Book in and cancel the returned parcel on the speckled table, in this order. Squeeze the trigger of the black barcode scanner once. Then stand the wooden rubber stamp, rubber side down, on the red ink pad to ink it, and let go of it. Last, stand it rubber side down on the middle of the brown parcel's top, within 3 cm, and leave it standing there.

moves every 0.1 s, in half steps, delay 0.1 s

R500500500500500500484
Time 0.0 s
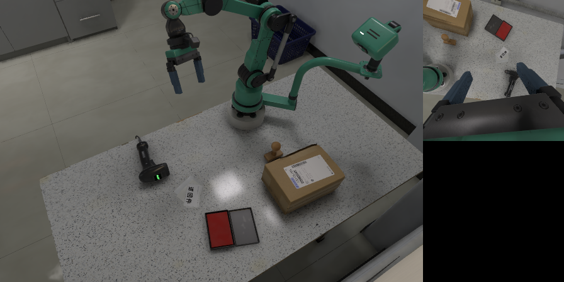C553 R484635396522586455435478427076

R487518499501504502500
R468548495505510504500
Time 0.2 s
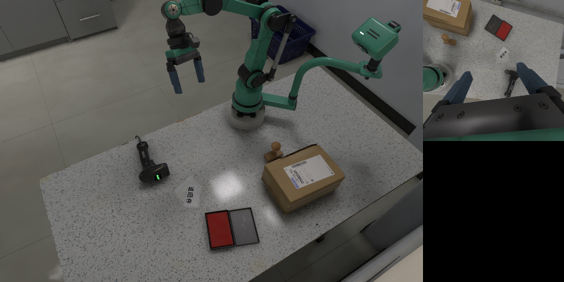C553 R484636396521586455435478428076

R452570493508516505500
R444582491509520506500
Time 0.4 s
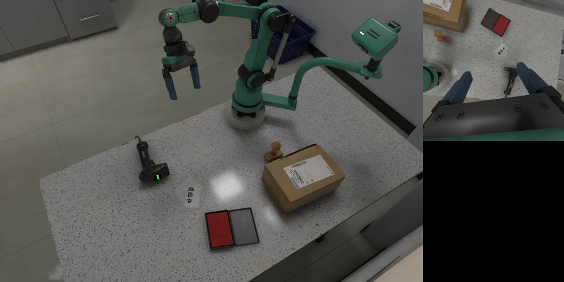C553 R478645395517588456430479431060

R440588491507522507500
R439590490507522507500
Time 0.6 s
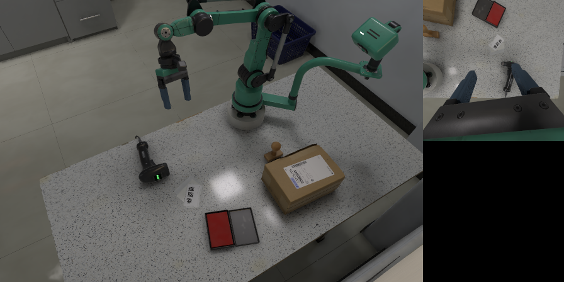C553 R473652394513589457427479435060

R437592491507522507500
R440588491507522507500
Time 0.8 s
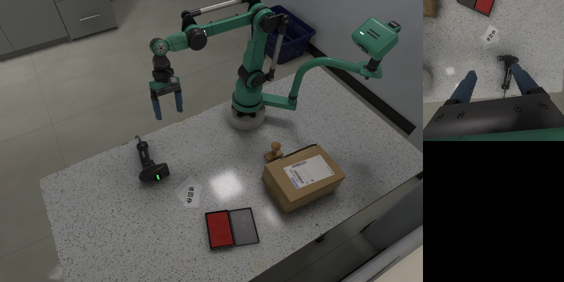C553 R466662393507591459422479441060

R437590491505522508500
R440588491505520508500
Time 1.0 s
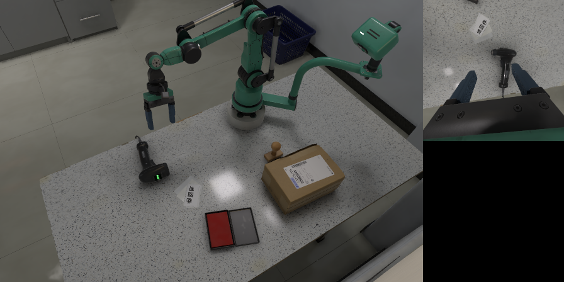C553 R460672392501592460418478447060

R442582492505520508500
R450572492503518508500
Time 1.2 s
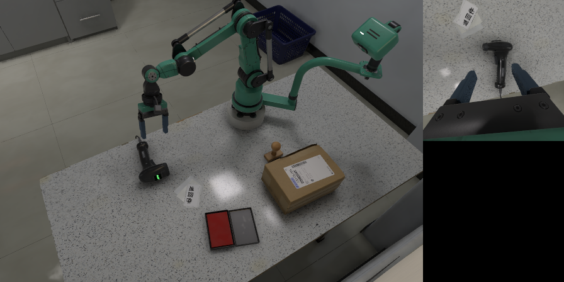C553 R453682391495592462415476453060

R465550494502514506500
R486522500
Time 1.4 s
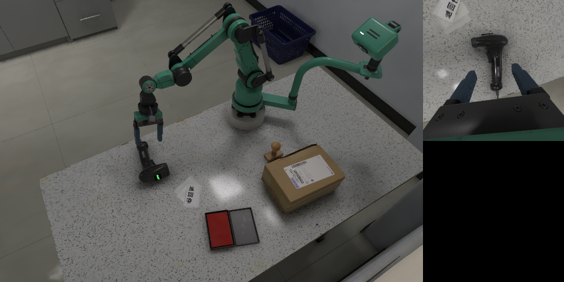C553 R448689390490593463413474458060

hold
R500498500
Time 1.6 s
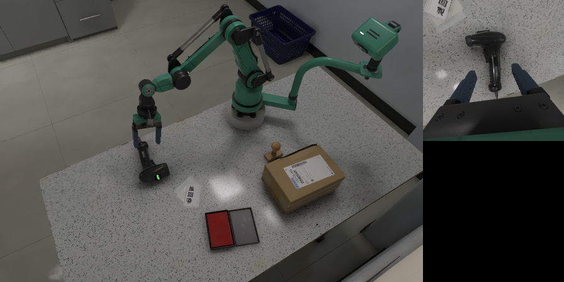C553 R447690390489593464412474460060

hold
R498522494
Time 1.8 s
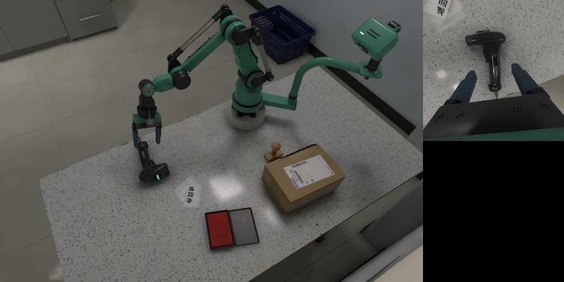C553 R447690390489593464412474460060

R496556486
R493574478
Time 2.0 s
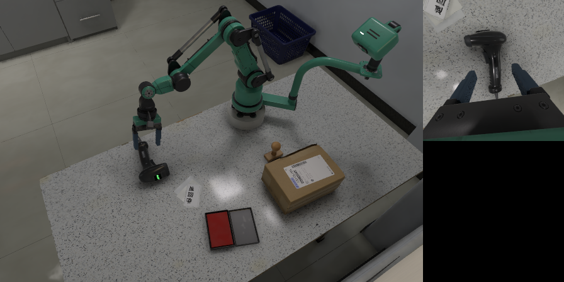C553 R447694389489593464412474460060

R494572476
R495562477
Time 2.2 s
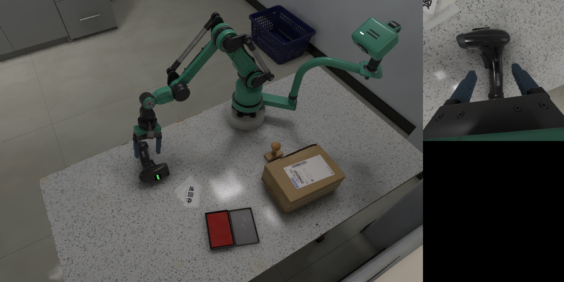C553 R446702386489593464412474460060

R495548482
R495528489
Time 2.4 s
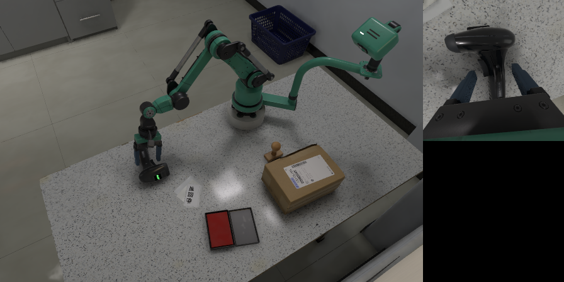C553 R445710384489593464412474460060

R497512495
hold
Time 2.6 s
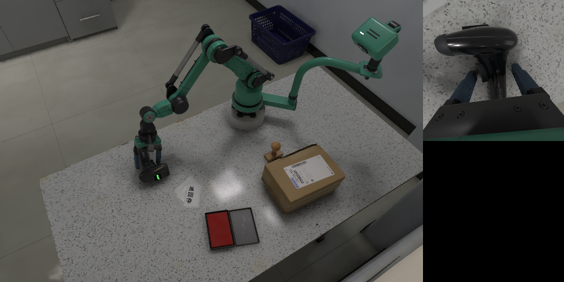C553 R445711383489593464412474460060

R500500500500502500460
R500500500500502500460
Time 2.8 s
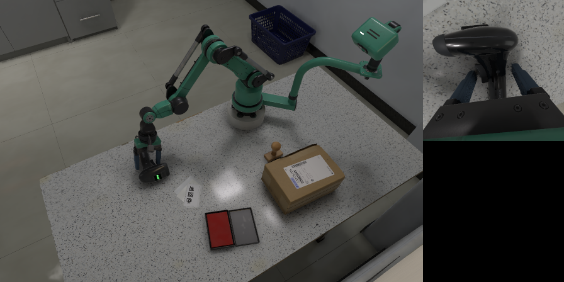C553 R445711383489593464412474460060

R500500500500500500460
R500500500500500500460
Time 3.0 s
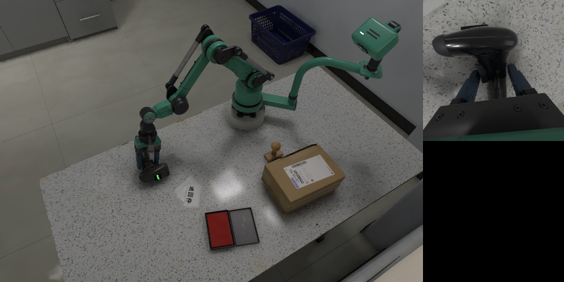C553 R445711383489593464412474460042

R501498502500500500490
R500498500500500500490
R500500500500500500490
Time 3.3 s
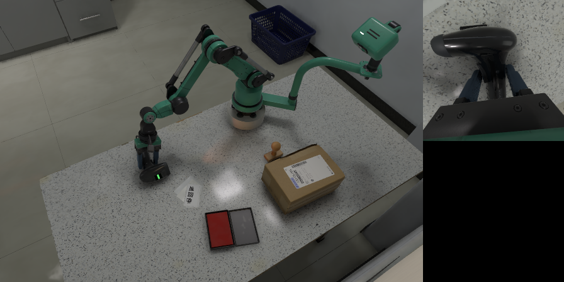C553 R445711383489593464412474460041

hold
hold
hold
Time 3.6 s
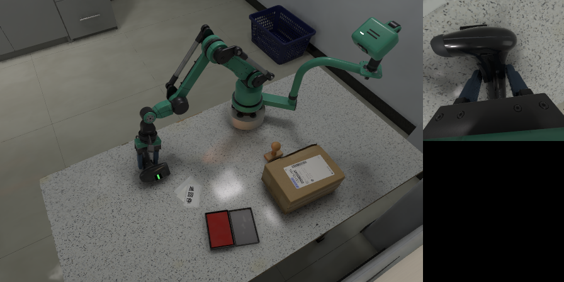C553 R445711383489593464412474460041

hold
R500498500500500500519
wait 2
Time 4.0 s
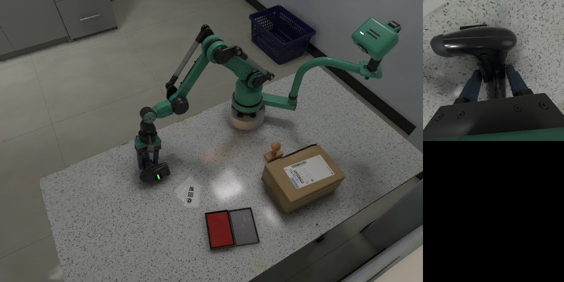C553 R445711383489593464412474460041

R500500500
R500492504
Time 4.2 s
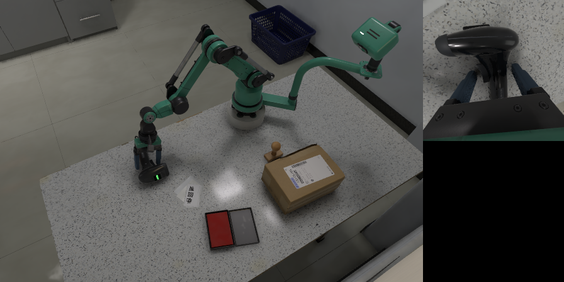C553 R445711383489593464412474460060

R505460516
R510428527502496499500
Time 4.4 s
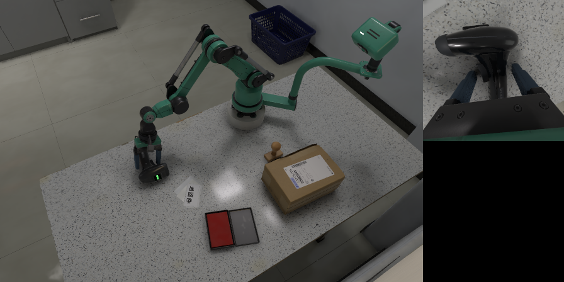C553 R445710383489593464412474460060

R522420531506484498500
R537428531509472499500
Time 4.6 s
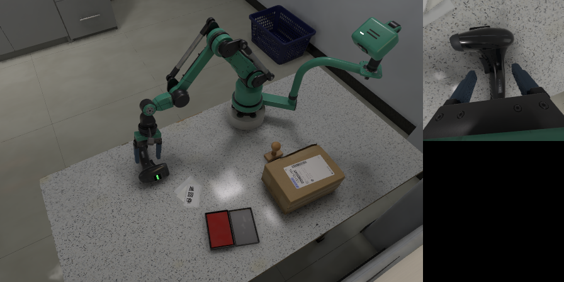C553 R446703386489593464412474459060

R556448524510466501500
R574466514511464498500
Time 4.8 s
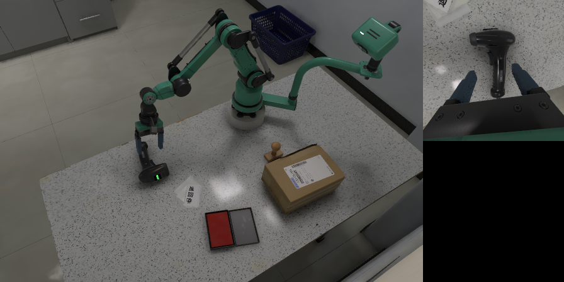C553 R450695390493594467417476450060

R584482508509466496500
R589492505508466497500
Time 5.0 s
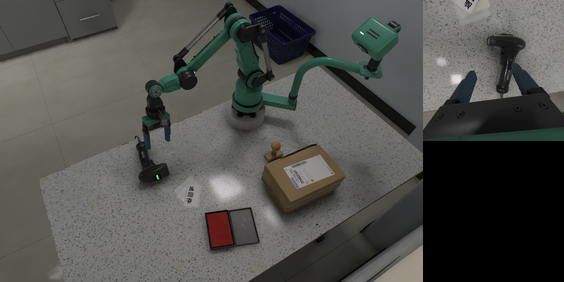C553 R457691391498595470424478438060

R588498503508466497500
R589498505507464496500
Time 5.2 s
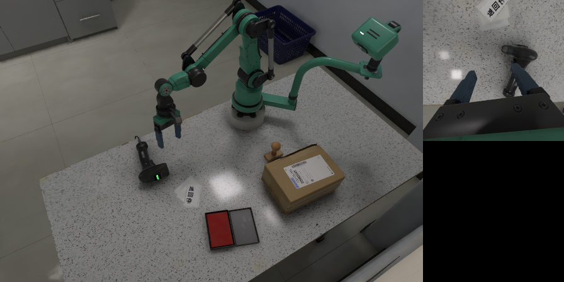C553 R467690392502596473433481428060

R588498503507464496500
R588498503506464494500
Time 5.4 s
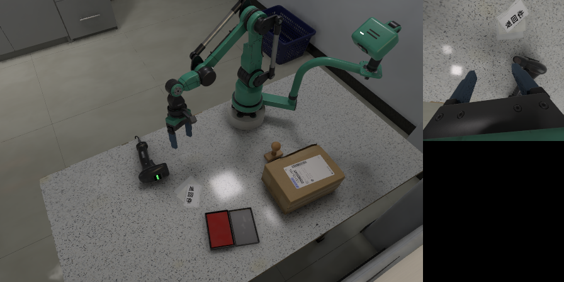C553 R479689393508597477446485417060

R588496503505466492500
R590496504503464493500
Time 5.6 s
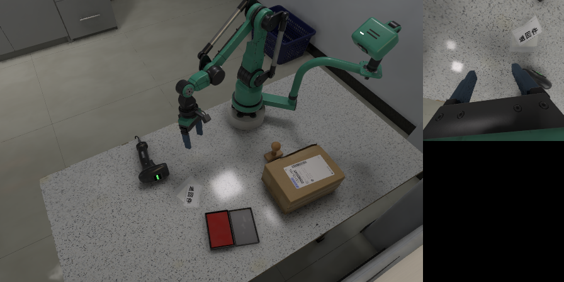C553 R489689393513597480457487411060

R588496503503464493500
R588498503502466492500
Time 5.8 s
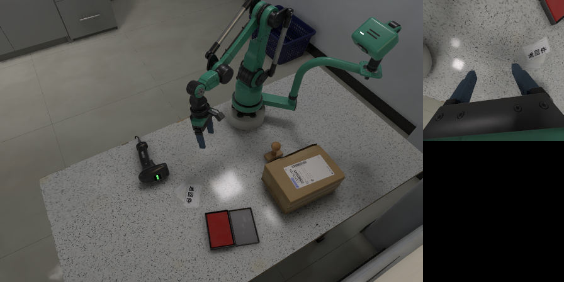C553 R497689393516597483467489406060

R588496503502466492500
R588496503499466491500
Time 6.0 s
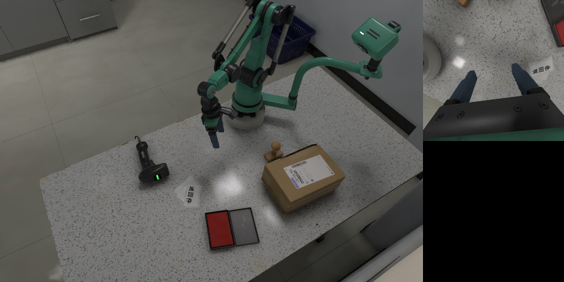C553 R506688394521597486479491403060

R588496503499466491500
R588496503498466489500
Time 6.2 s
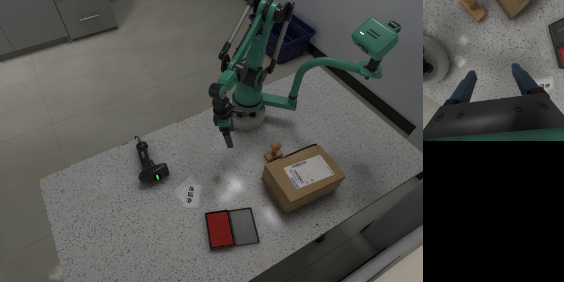C553 R516688394525596489492491401060

R589496502498466489500
R588496503498466489500
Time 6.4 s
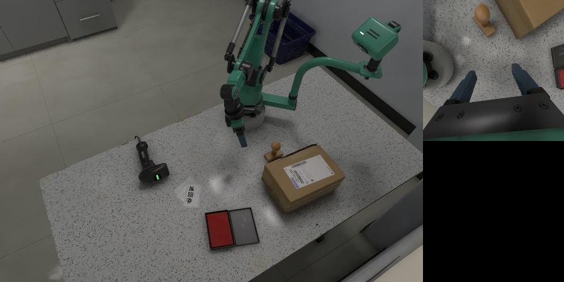C553 R526688395530595492504491401060

R583496503497468488500
R575496502495472489500
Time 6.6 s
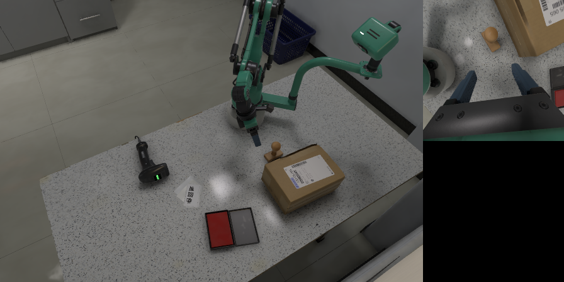C553 R535687395534594496517490402060

R543496501497484492500
hold
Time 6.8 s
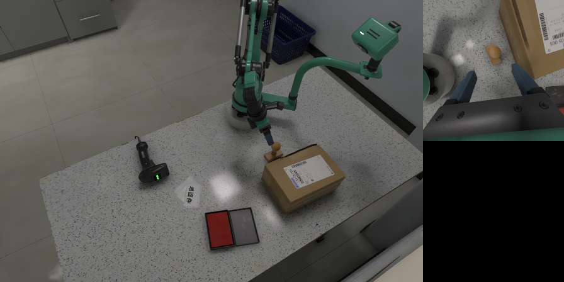C553 R543687396538593499527487405060

hold
hold
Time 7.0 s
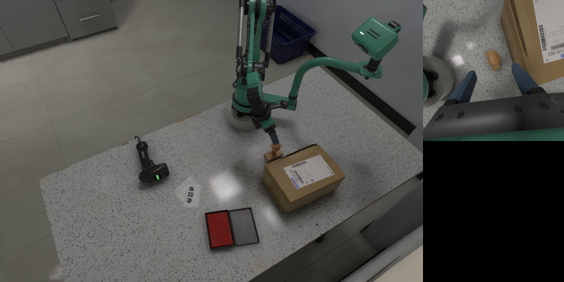C553 R545687396539592499529487405060

hold
R515532497
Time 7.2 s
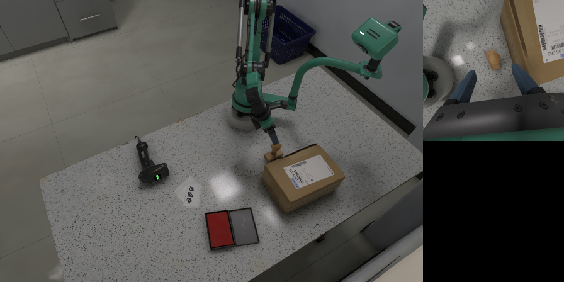C553 R545687396539592499529487405060

R528562496
R529566498
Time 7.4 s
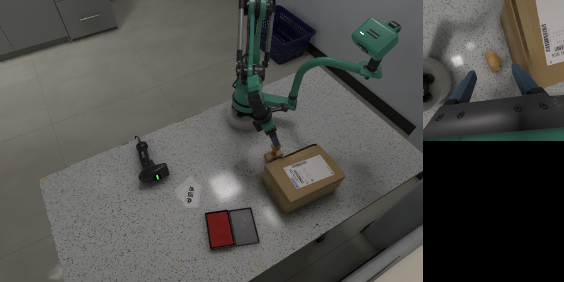C553 R547691396539592499529487405060

R528560499
R522550500
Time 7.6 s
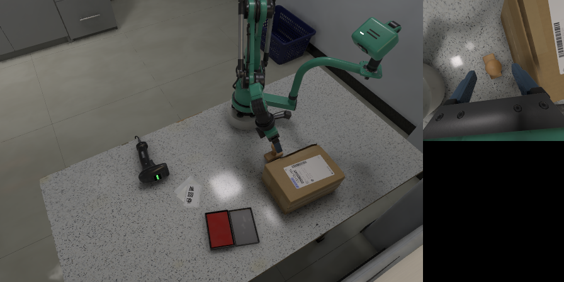C553 R550698395539592499529487405060

R514538500
R507520500
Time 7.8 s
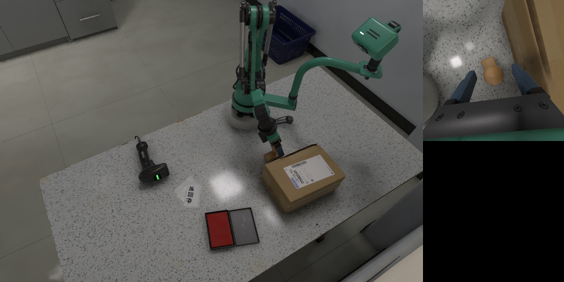C553 R553704395539592499529487405060

R503506501
hold
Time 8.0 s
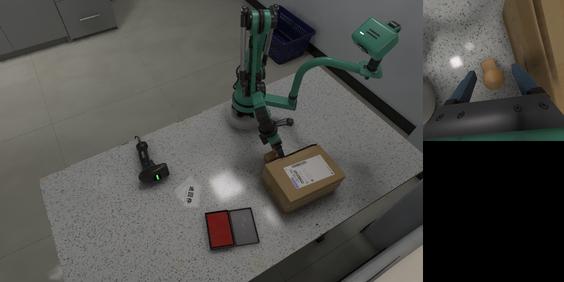C553 R553705395539592499529487405060

R500500500500500500460
R500500500500500500460
R500500500500500500460
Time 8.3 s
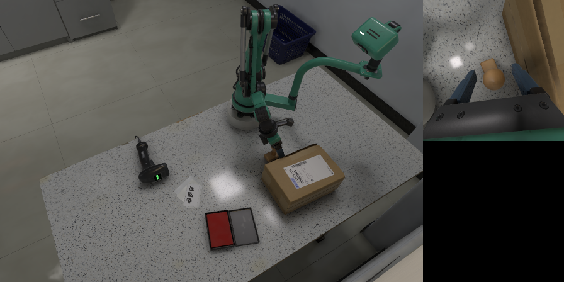C553 R553705395539592499529487405060

R500500500500500500460
R500500500500500500469
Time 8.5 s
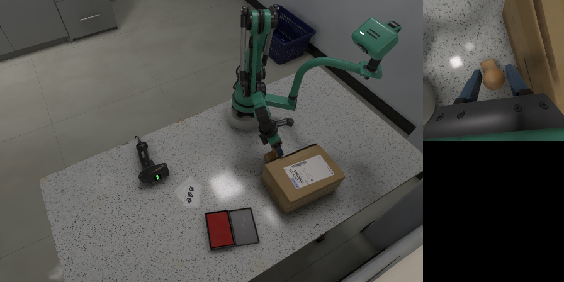C553 R553705395539592499529487405031

hold
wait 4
R498478497
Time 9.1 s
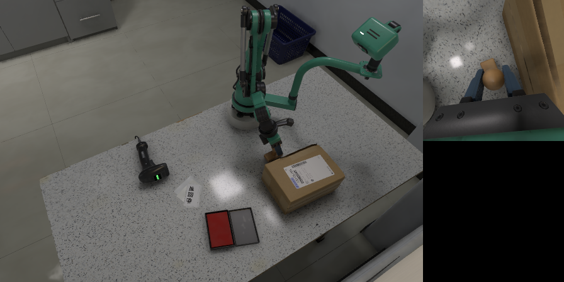C553 R553705395539592499529487405030

R493454493
R480442487
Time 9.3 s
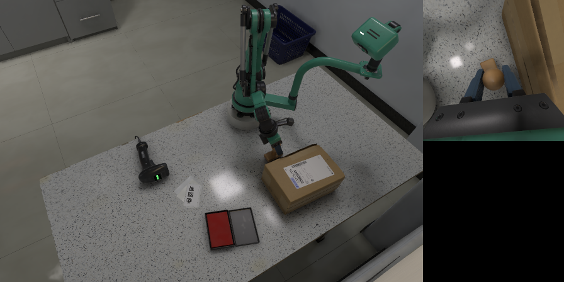C553 R553703395539592499529487405030

R465440480500504500500
R451452468500526500500
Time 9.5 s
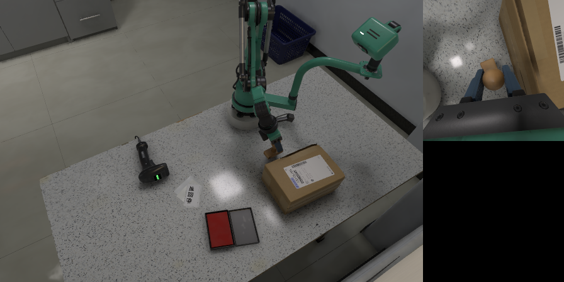C553 R551697394539592499529487405030

R437468457500548500500
R431482449498560501500
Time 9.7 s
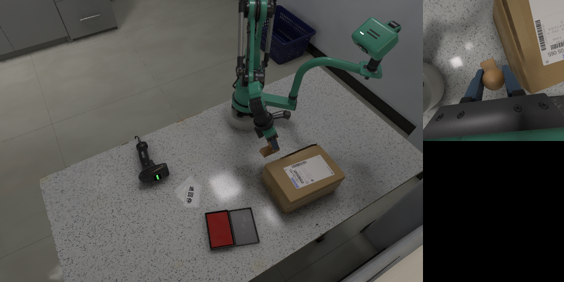C553 R546691390539592496521487403030

R432490446499562503500
R434492442501560502500
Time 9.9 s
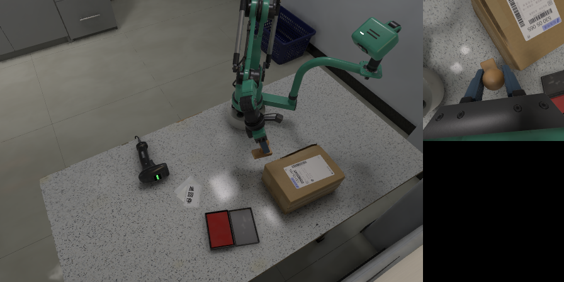C553 R538689385537592487499487401030

R437494436500562500500
R445498433498560501500
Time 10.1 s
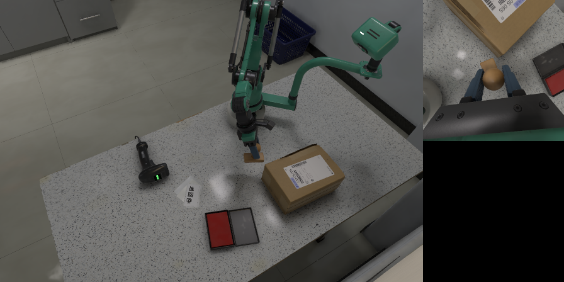C553 R531688379533592480477487404030

R451498427498562501500
R456500424500562500500
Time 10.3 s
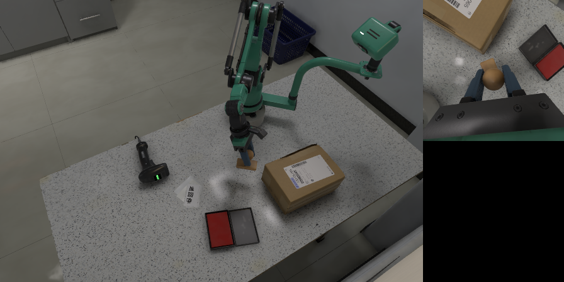C553 R525688372528592473456487411030

R460502423500560500500
R462502420500560500500
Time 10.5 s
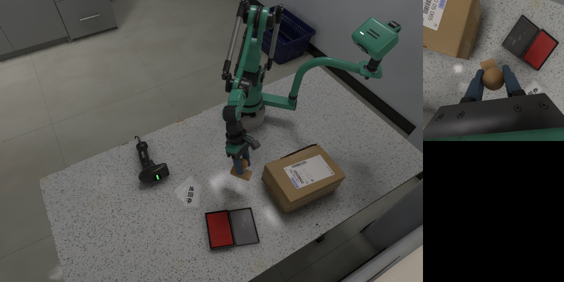C553 R520688363521592467436487424030

R463502421498562501500
R466504425498560501500
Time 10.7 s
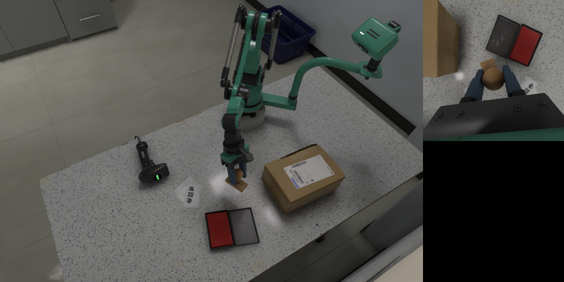C553 R516688354513592463420487441030

R464506423500560500500
R464514426500560500500
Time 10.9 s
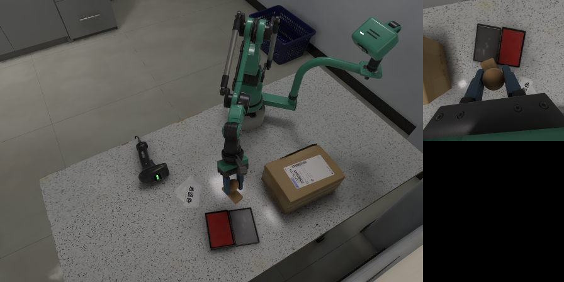C553 R512688346504592461409487460030

R465522432500558500500
R469528444500540500500
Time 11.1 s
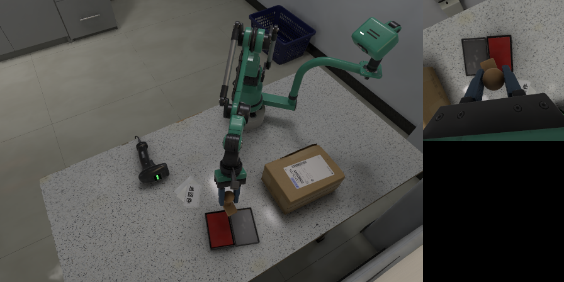C553 R508690338495592462402487482030

R475532457498520501500
R485520476
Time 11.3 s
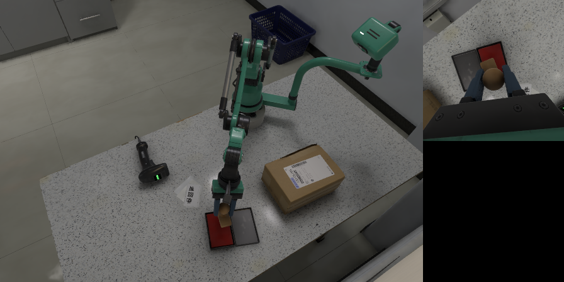C553 R504693331489592463401487498030

R495508492500502500500
hold
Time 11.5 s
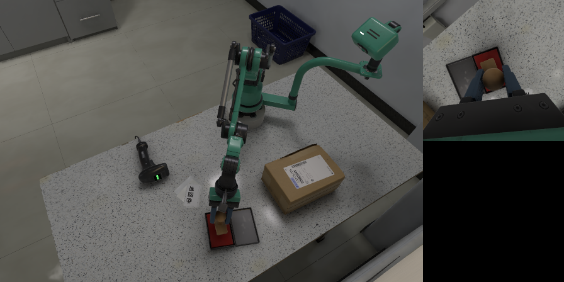C553 R503696328487592463401487501030

hold
R501512502
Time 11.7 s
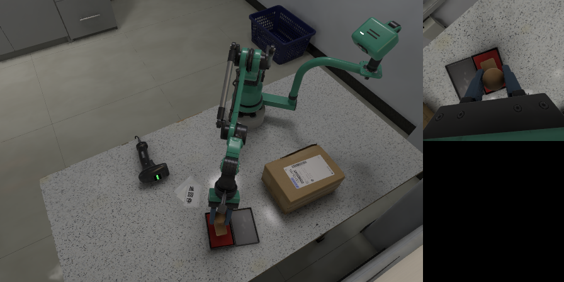C553 R502696328487592463401487502030

R500526500
R500528500
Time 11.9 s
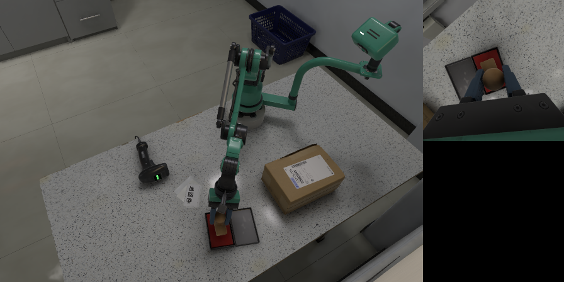C553 R503697328487592463401487502030

R500522500
R500514500
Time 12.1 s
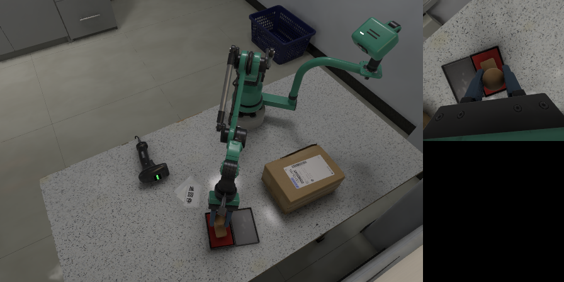C553 R503701328487592463401487502030

R500508500
R500504500
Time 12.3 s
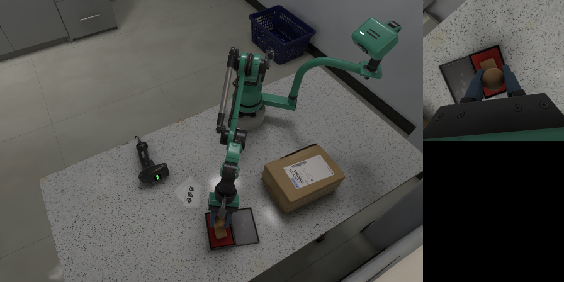C553 R503702328487592463401487502030

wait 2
R500504500500500500530
hold
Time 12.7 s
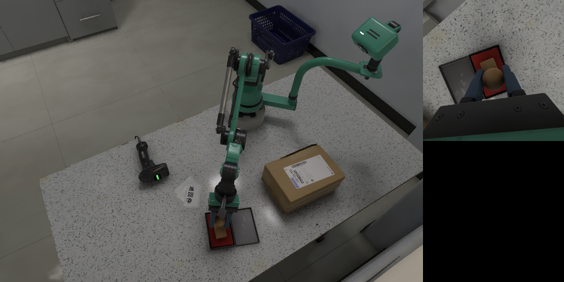C553 R503702328487592463401487502030

hold
R500504500
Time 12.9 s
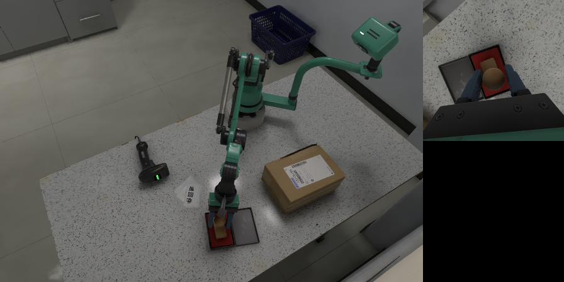C553 R503702328487592463401487502049

hold
hold
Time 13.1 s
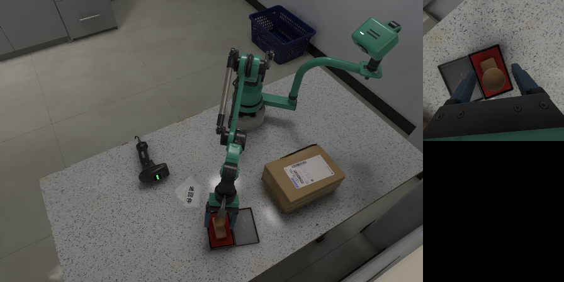C553 R503702328487592463401487502060

R503478508
R507442522
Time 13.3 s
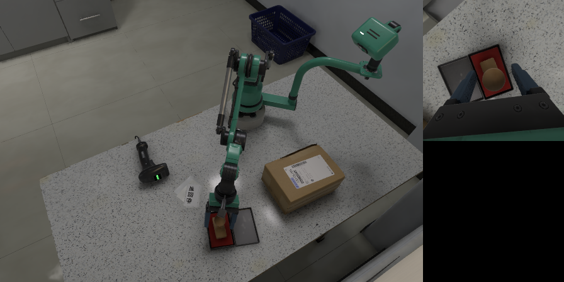C553 R503702328487592463401487502060

R509440525
R506470513
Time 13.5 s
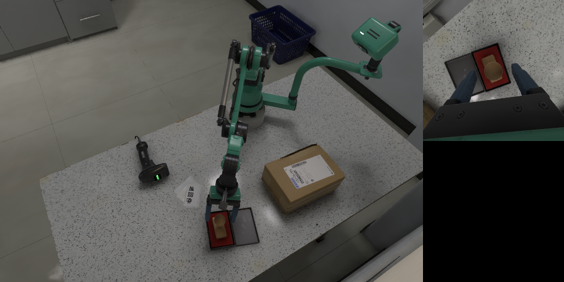C553 R503695331487592463401487502060

R501492502
hold
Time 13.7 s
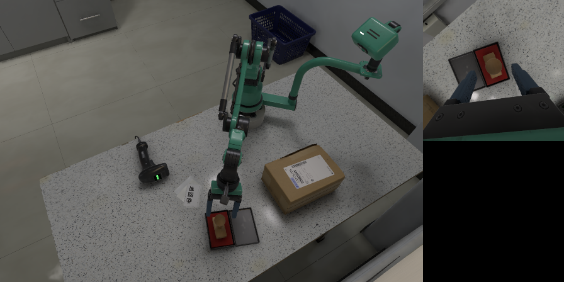C553 R504693332487592463401487502060

R500500500
R498512497
R496534486
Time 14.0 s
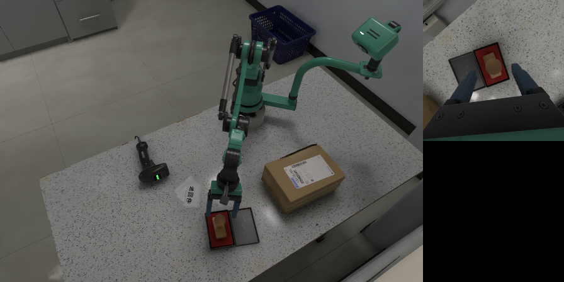C553 R504693332487592463401487502060

R494544483
R495538484
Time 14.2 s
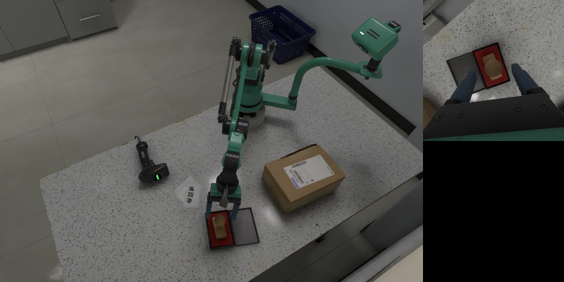C553 R503697330487592463401487502060

R496526491
R500512496
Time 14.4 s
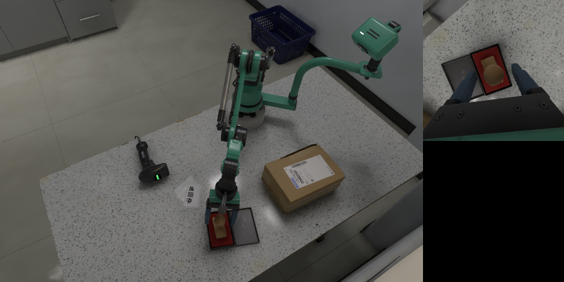C553 R503700329487592463401487502060

R499502498
hold
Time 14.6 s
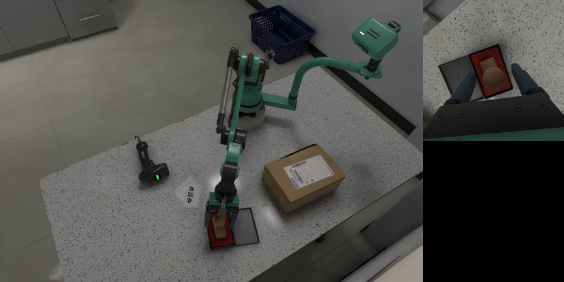C553 R503702328487592463401487502060

R500500500500500500460
R500500500500500500460
R500500500500500500460
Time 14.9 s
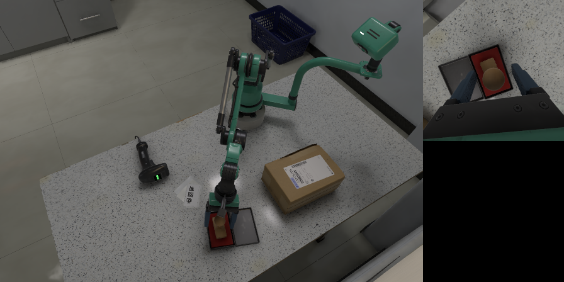C553 R503702328487592463401487502060

hold
R500500500500500500460
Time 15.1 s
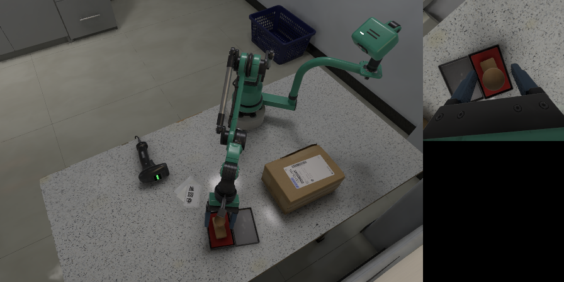C553 R503702328487592463401487502047

R500500500500500500464
hold
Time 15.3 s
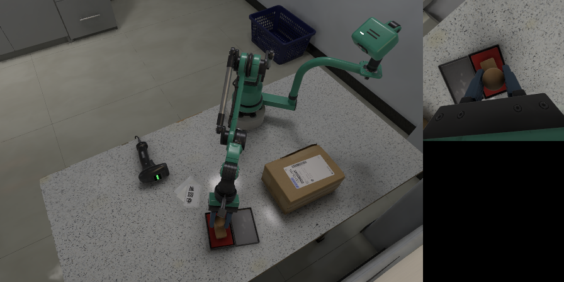C553 R503702328487592463401487502030

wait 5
R504478502500498500500
R508454505500494500500
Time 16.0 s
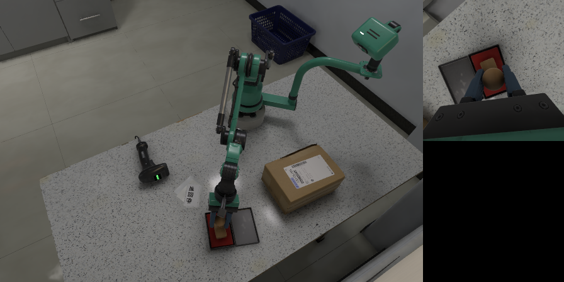C553 R503701328487592463401487502030

R518440510500488500500
R534438516500484500500
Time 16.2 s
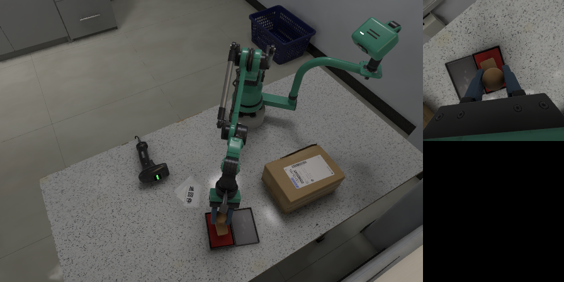C553 R504695329488592463401487499030

R557442530500480500500
R574454540500476500500
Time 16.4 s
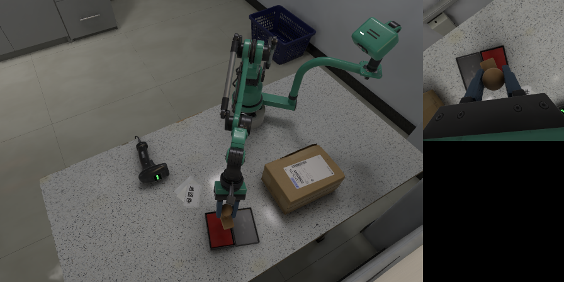C553 R508688331491592462401487492030

R583464547500474500500
R586472549500474500500
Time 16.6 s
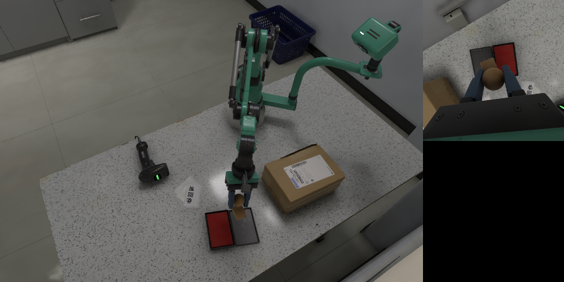C553 R519683338495592461403486480030

R589474550500476500500
R591474548502476499500
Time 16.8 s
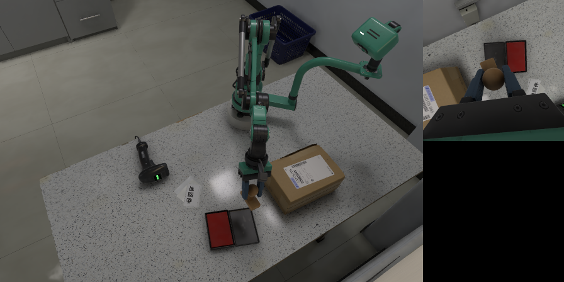C553 R527681342498592461405486473030

R589476550502474499500
R589476550500474500500
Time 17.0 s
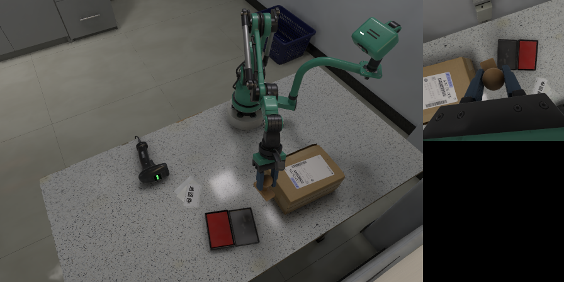C553 R537678347502592461408487464030

R588476548500476500500
R589478550502474499500
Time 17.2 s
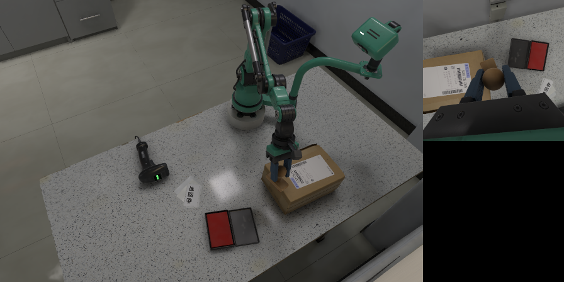C553 R546675353505592461412486455030

R583488547502476499500
R579500544499478498500
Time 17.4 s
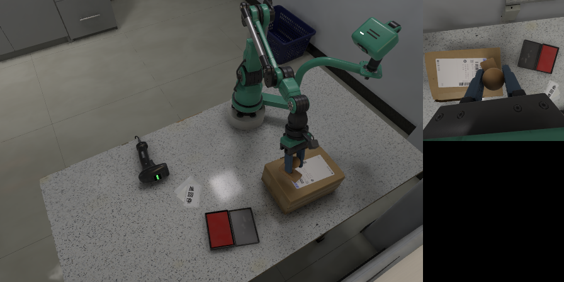C553 R556673358509592462416486447030

R566514536499482498500
R549522528500486500500
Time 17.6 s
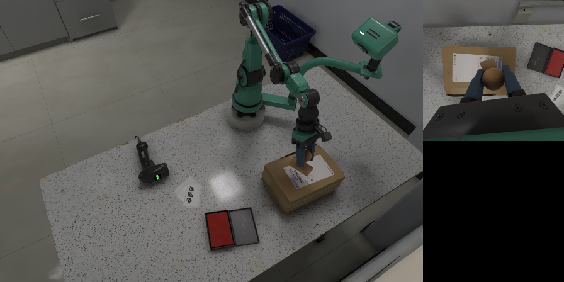C553 R564674363512592463421486441030

R526516514502492499500
R509506503
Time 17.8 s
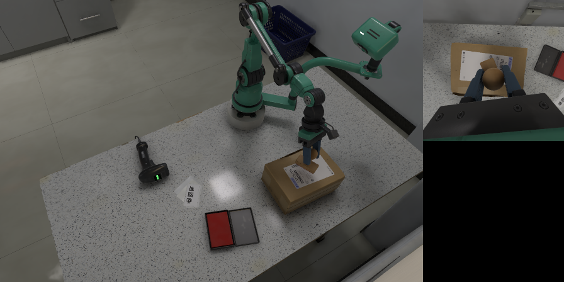C553 R568676366514592463423486437030

R500500500500500500500
hold
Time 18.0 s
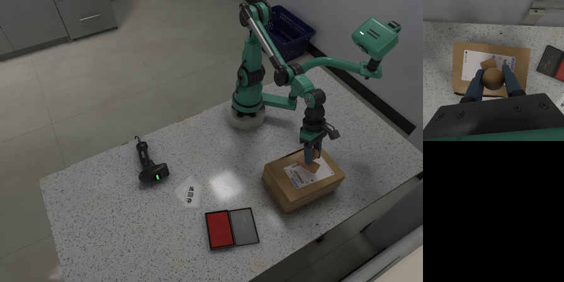C553 R569676366514592464424487437030

hold
R500514500
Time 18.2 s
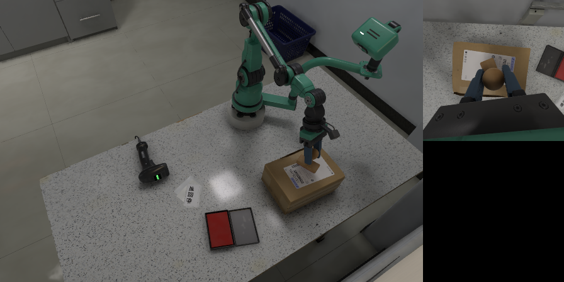C553 R569676366514592464424487437030

R500528500
R500528500
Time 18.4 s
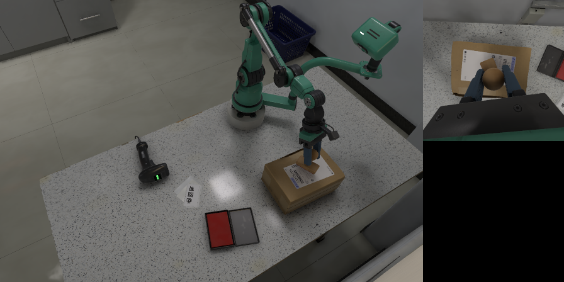C553 R569679366514592464424487437030

R500522500
R500516500
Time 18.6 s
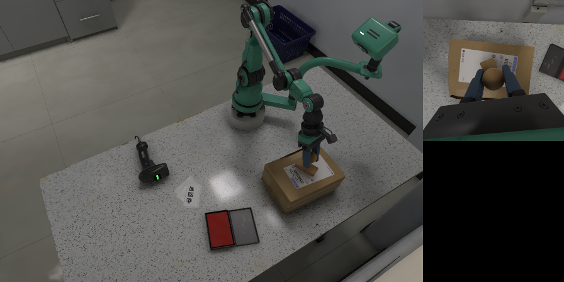C553 R569681366514592464424487437030

R500510500
hold
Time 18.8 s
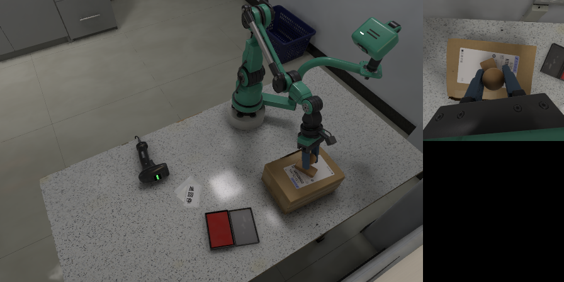C553 R569683366514592464424487437030

hold
R500504500500500500530
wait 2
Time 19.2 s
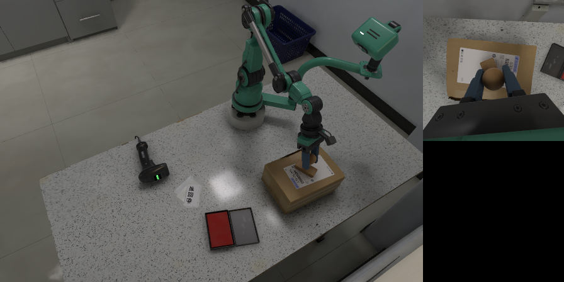C553 R569683366514592463424487437030

hold
hold
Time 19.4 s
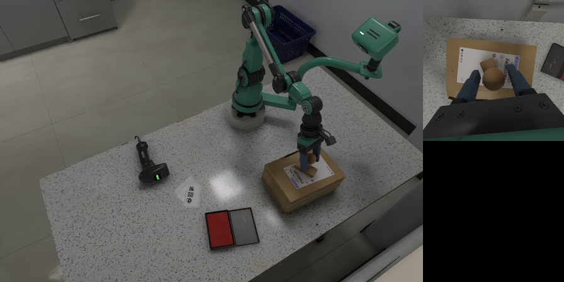C553 R569683366514592463424487437057

hold
R500494500
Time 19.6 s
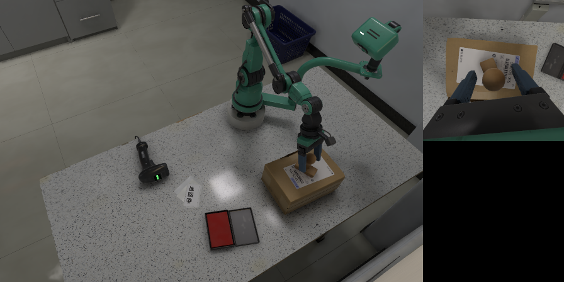C553 R569683366514592464424487437060

R496468512
R492440524
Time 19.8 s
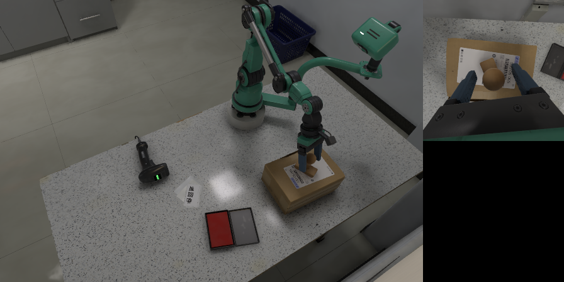C553 R569682366514592464424487437060

R488428529
R488424529
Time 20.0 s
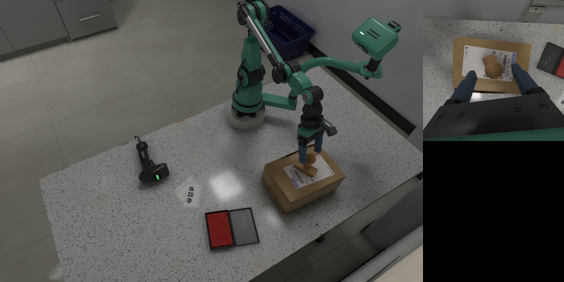C553 R568674369514592464424487437060

R490428528
R491434527
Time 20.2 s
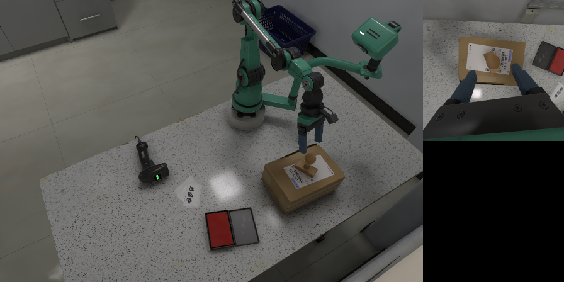C553 R566666373514592464424487437060

R494462516
R499488506
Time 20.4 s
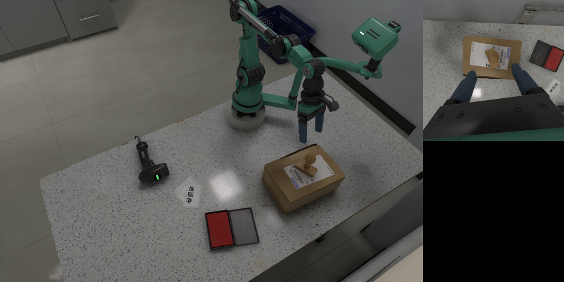C553 R565660375514592464424487437060

R500498500
hold
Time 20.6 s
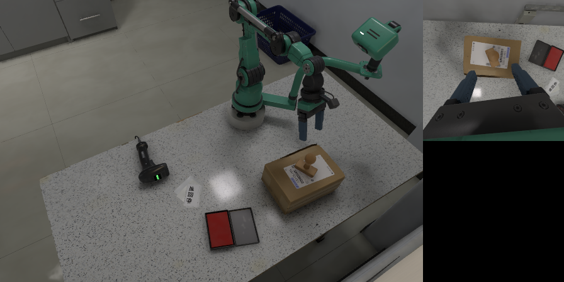C553 R565659376514592464424487437060

hold
hold
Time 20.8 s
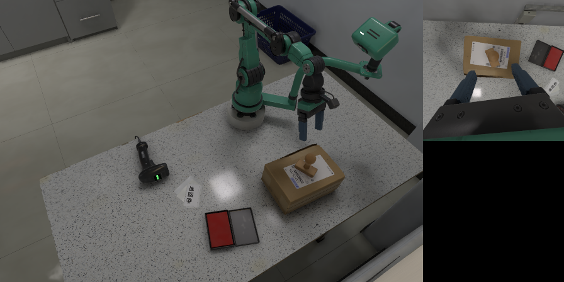C553 R565659375514592464424487437060

hold
hold
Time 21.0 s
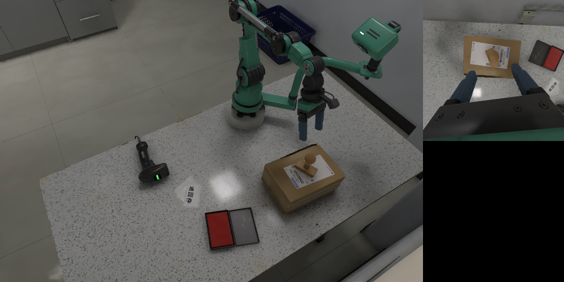C553 R565659375514592464424487437060

hold
hold
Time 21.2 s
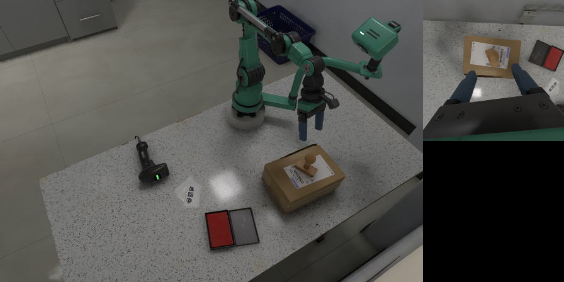C553 R565659375514592464424487437060

done
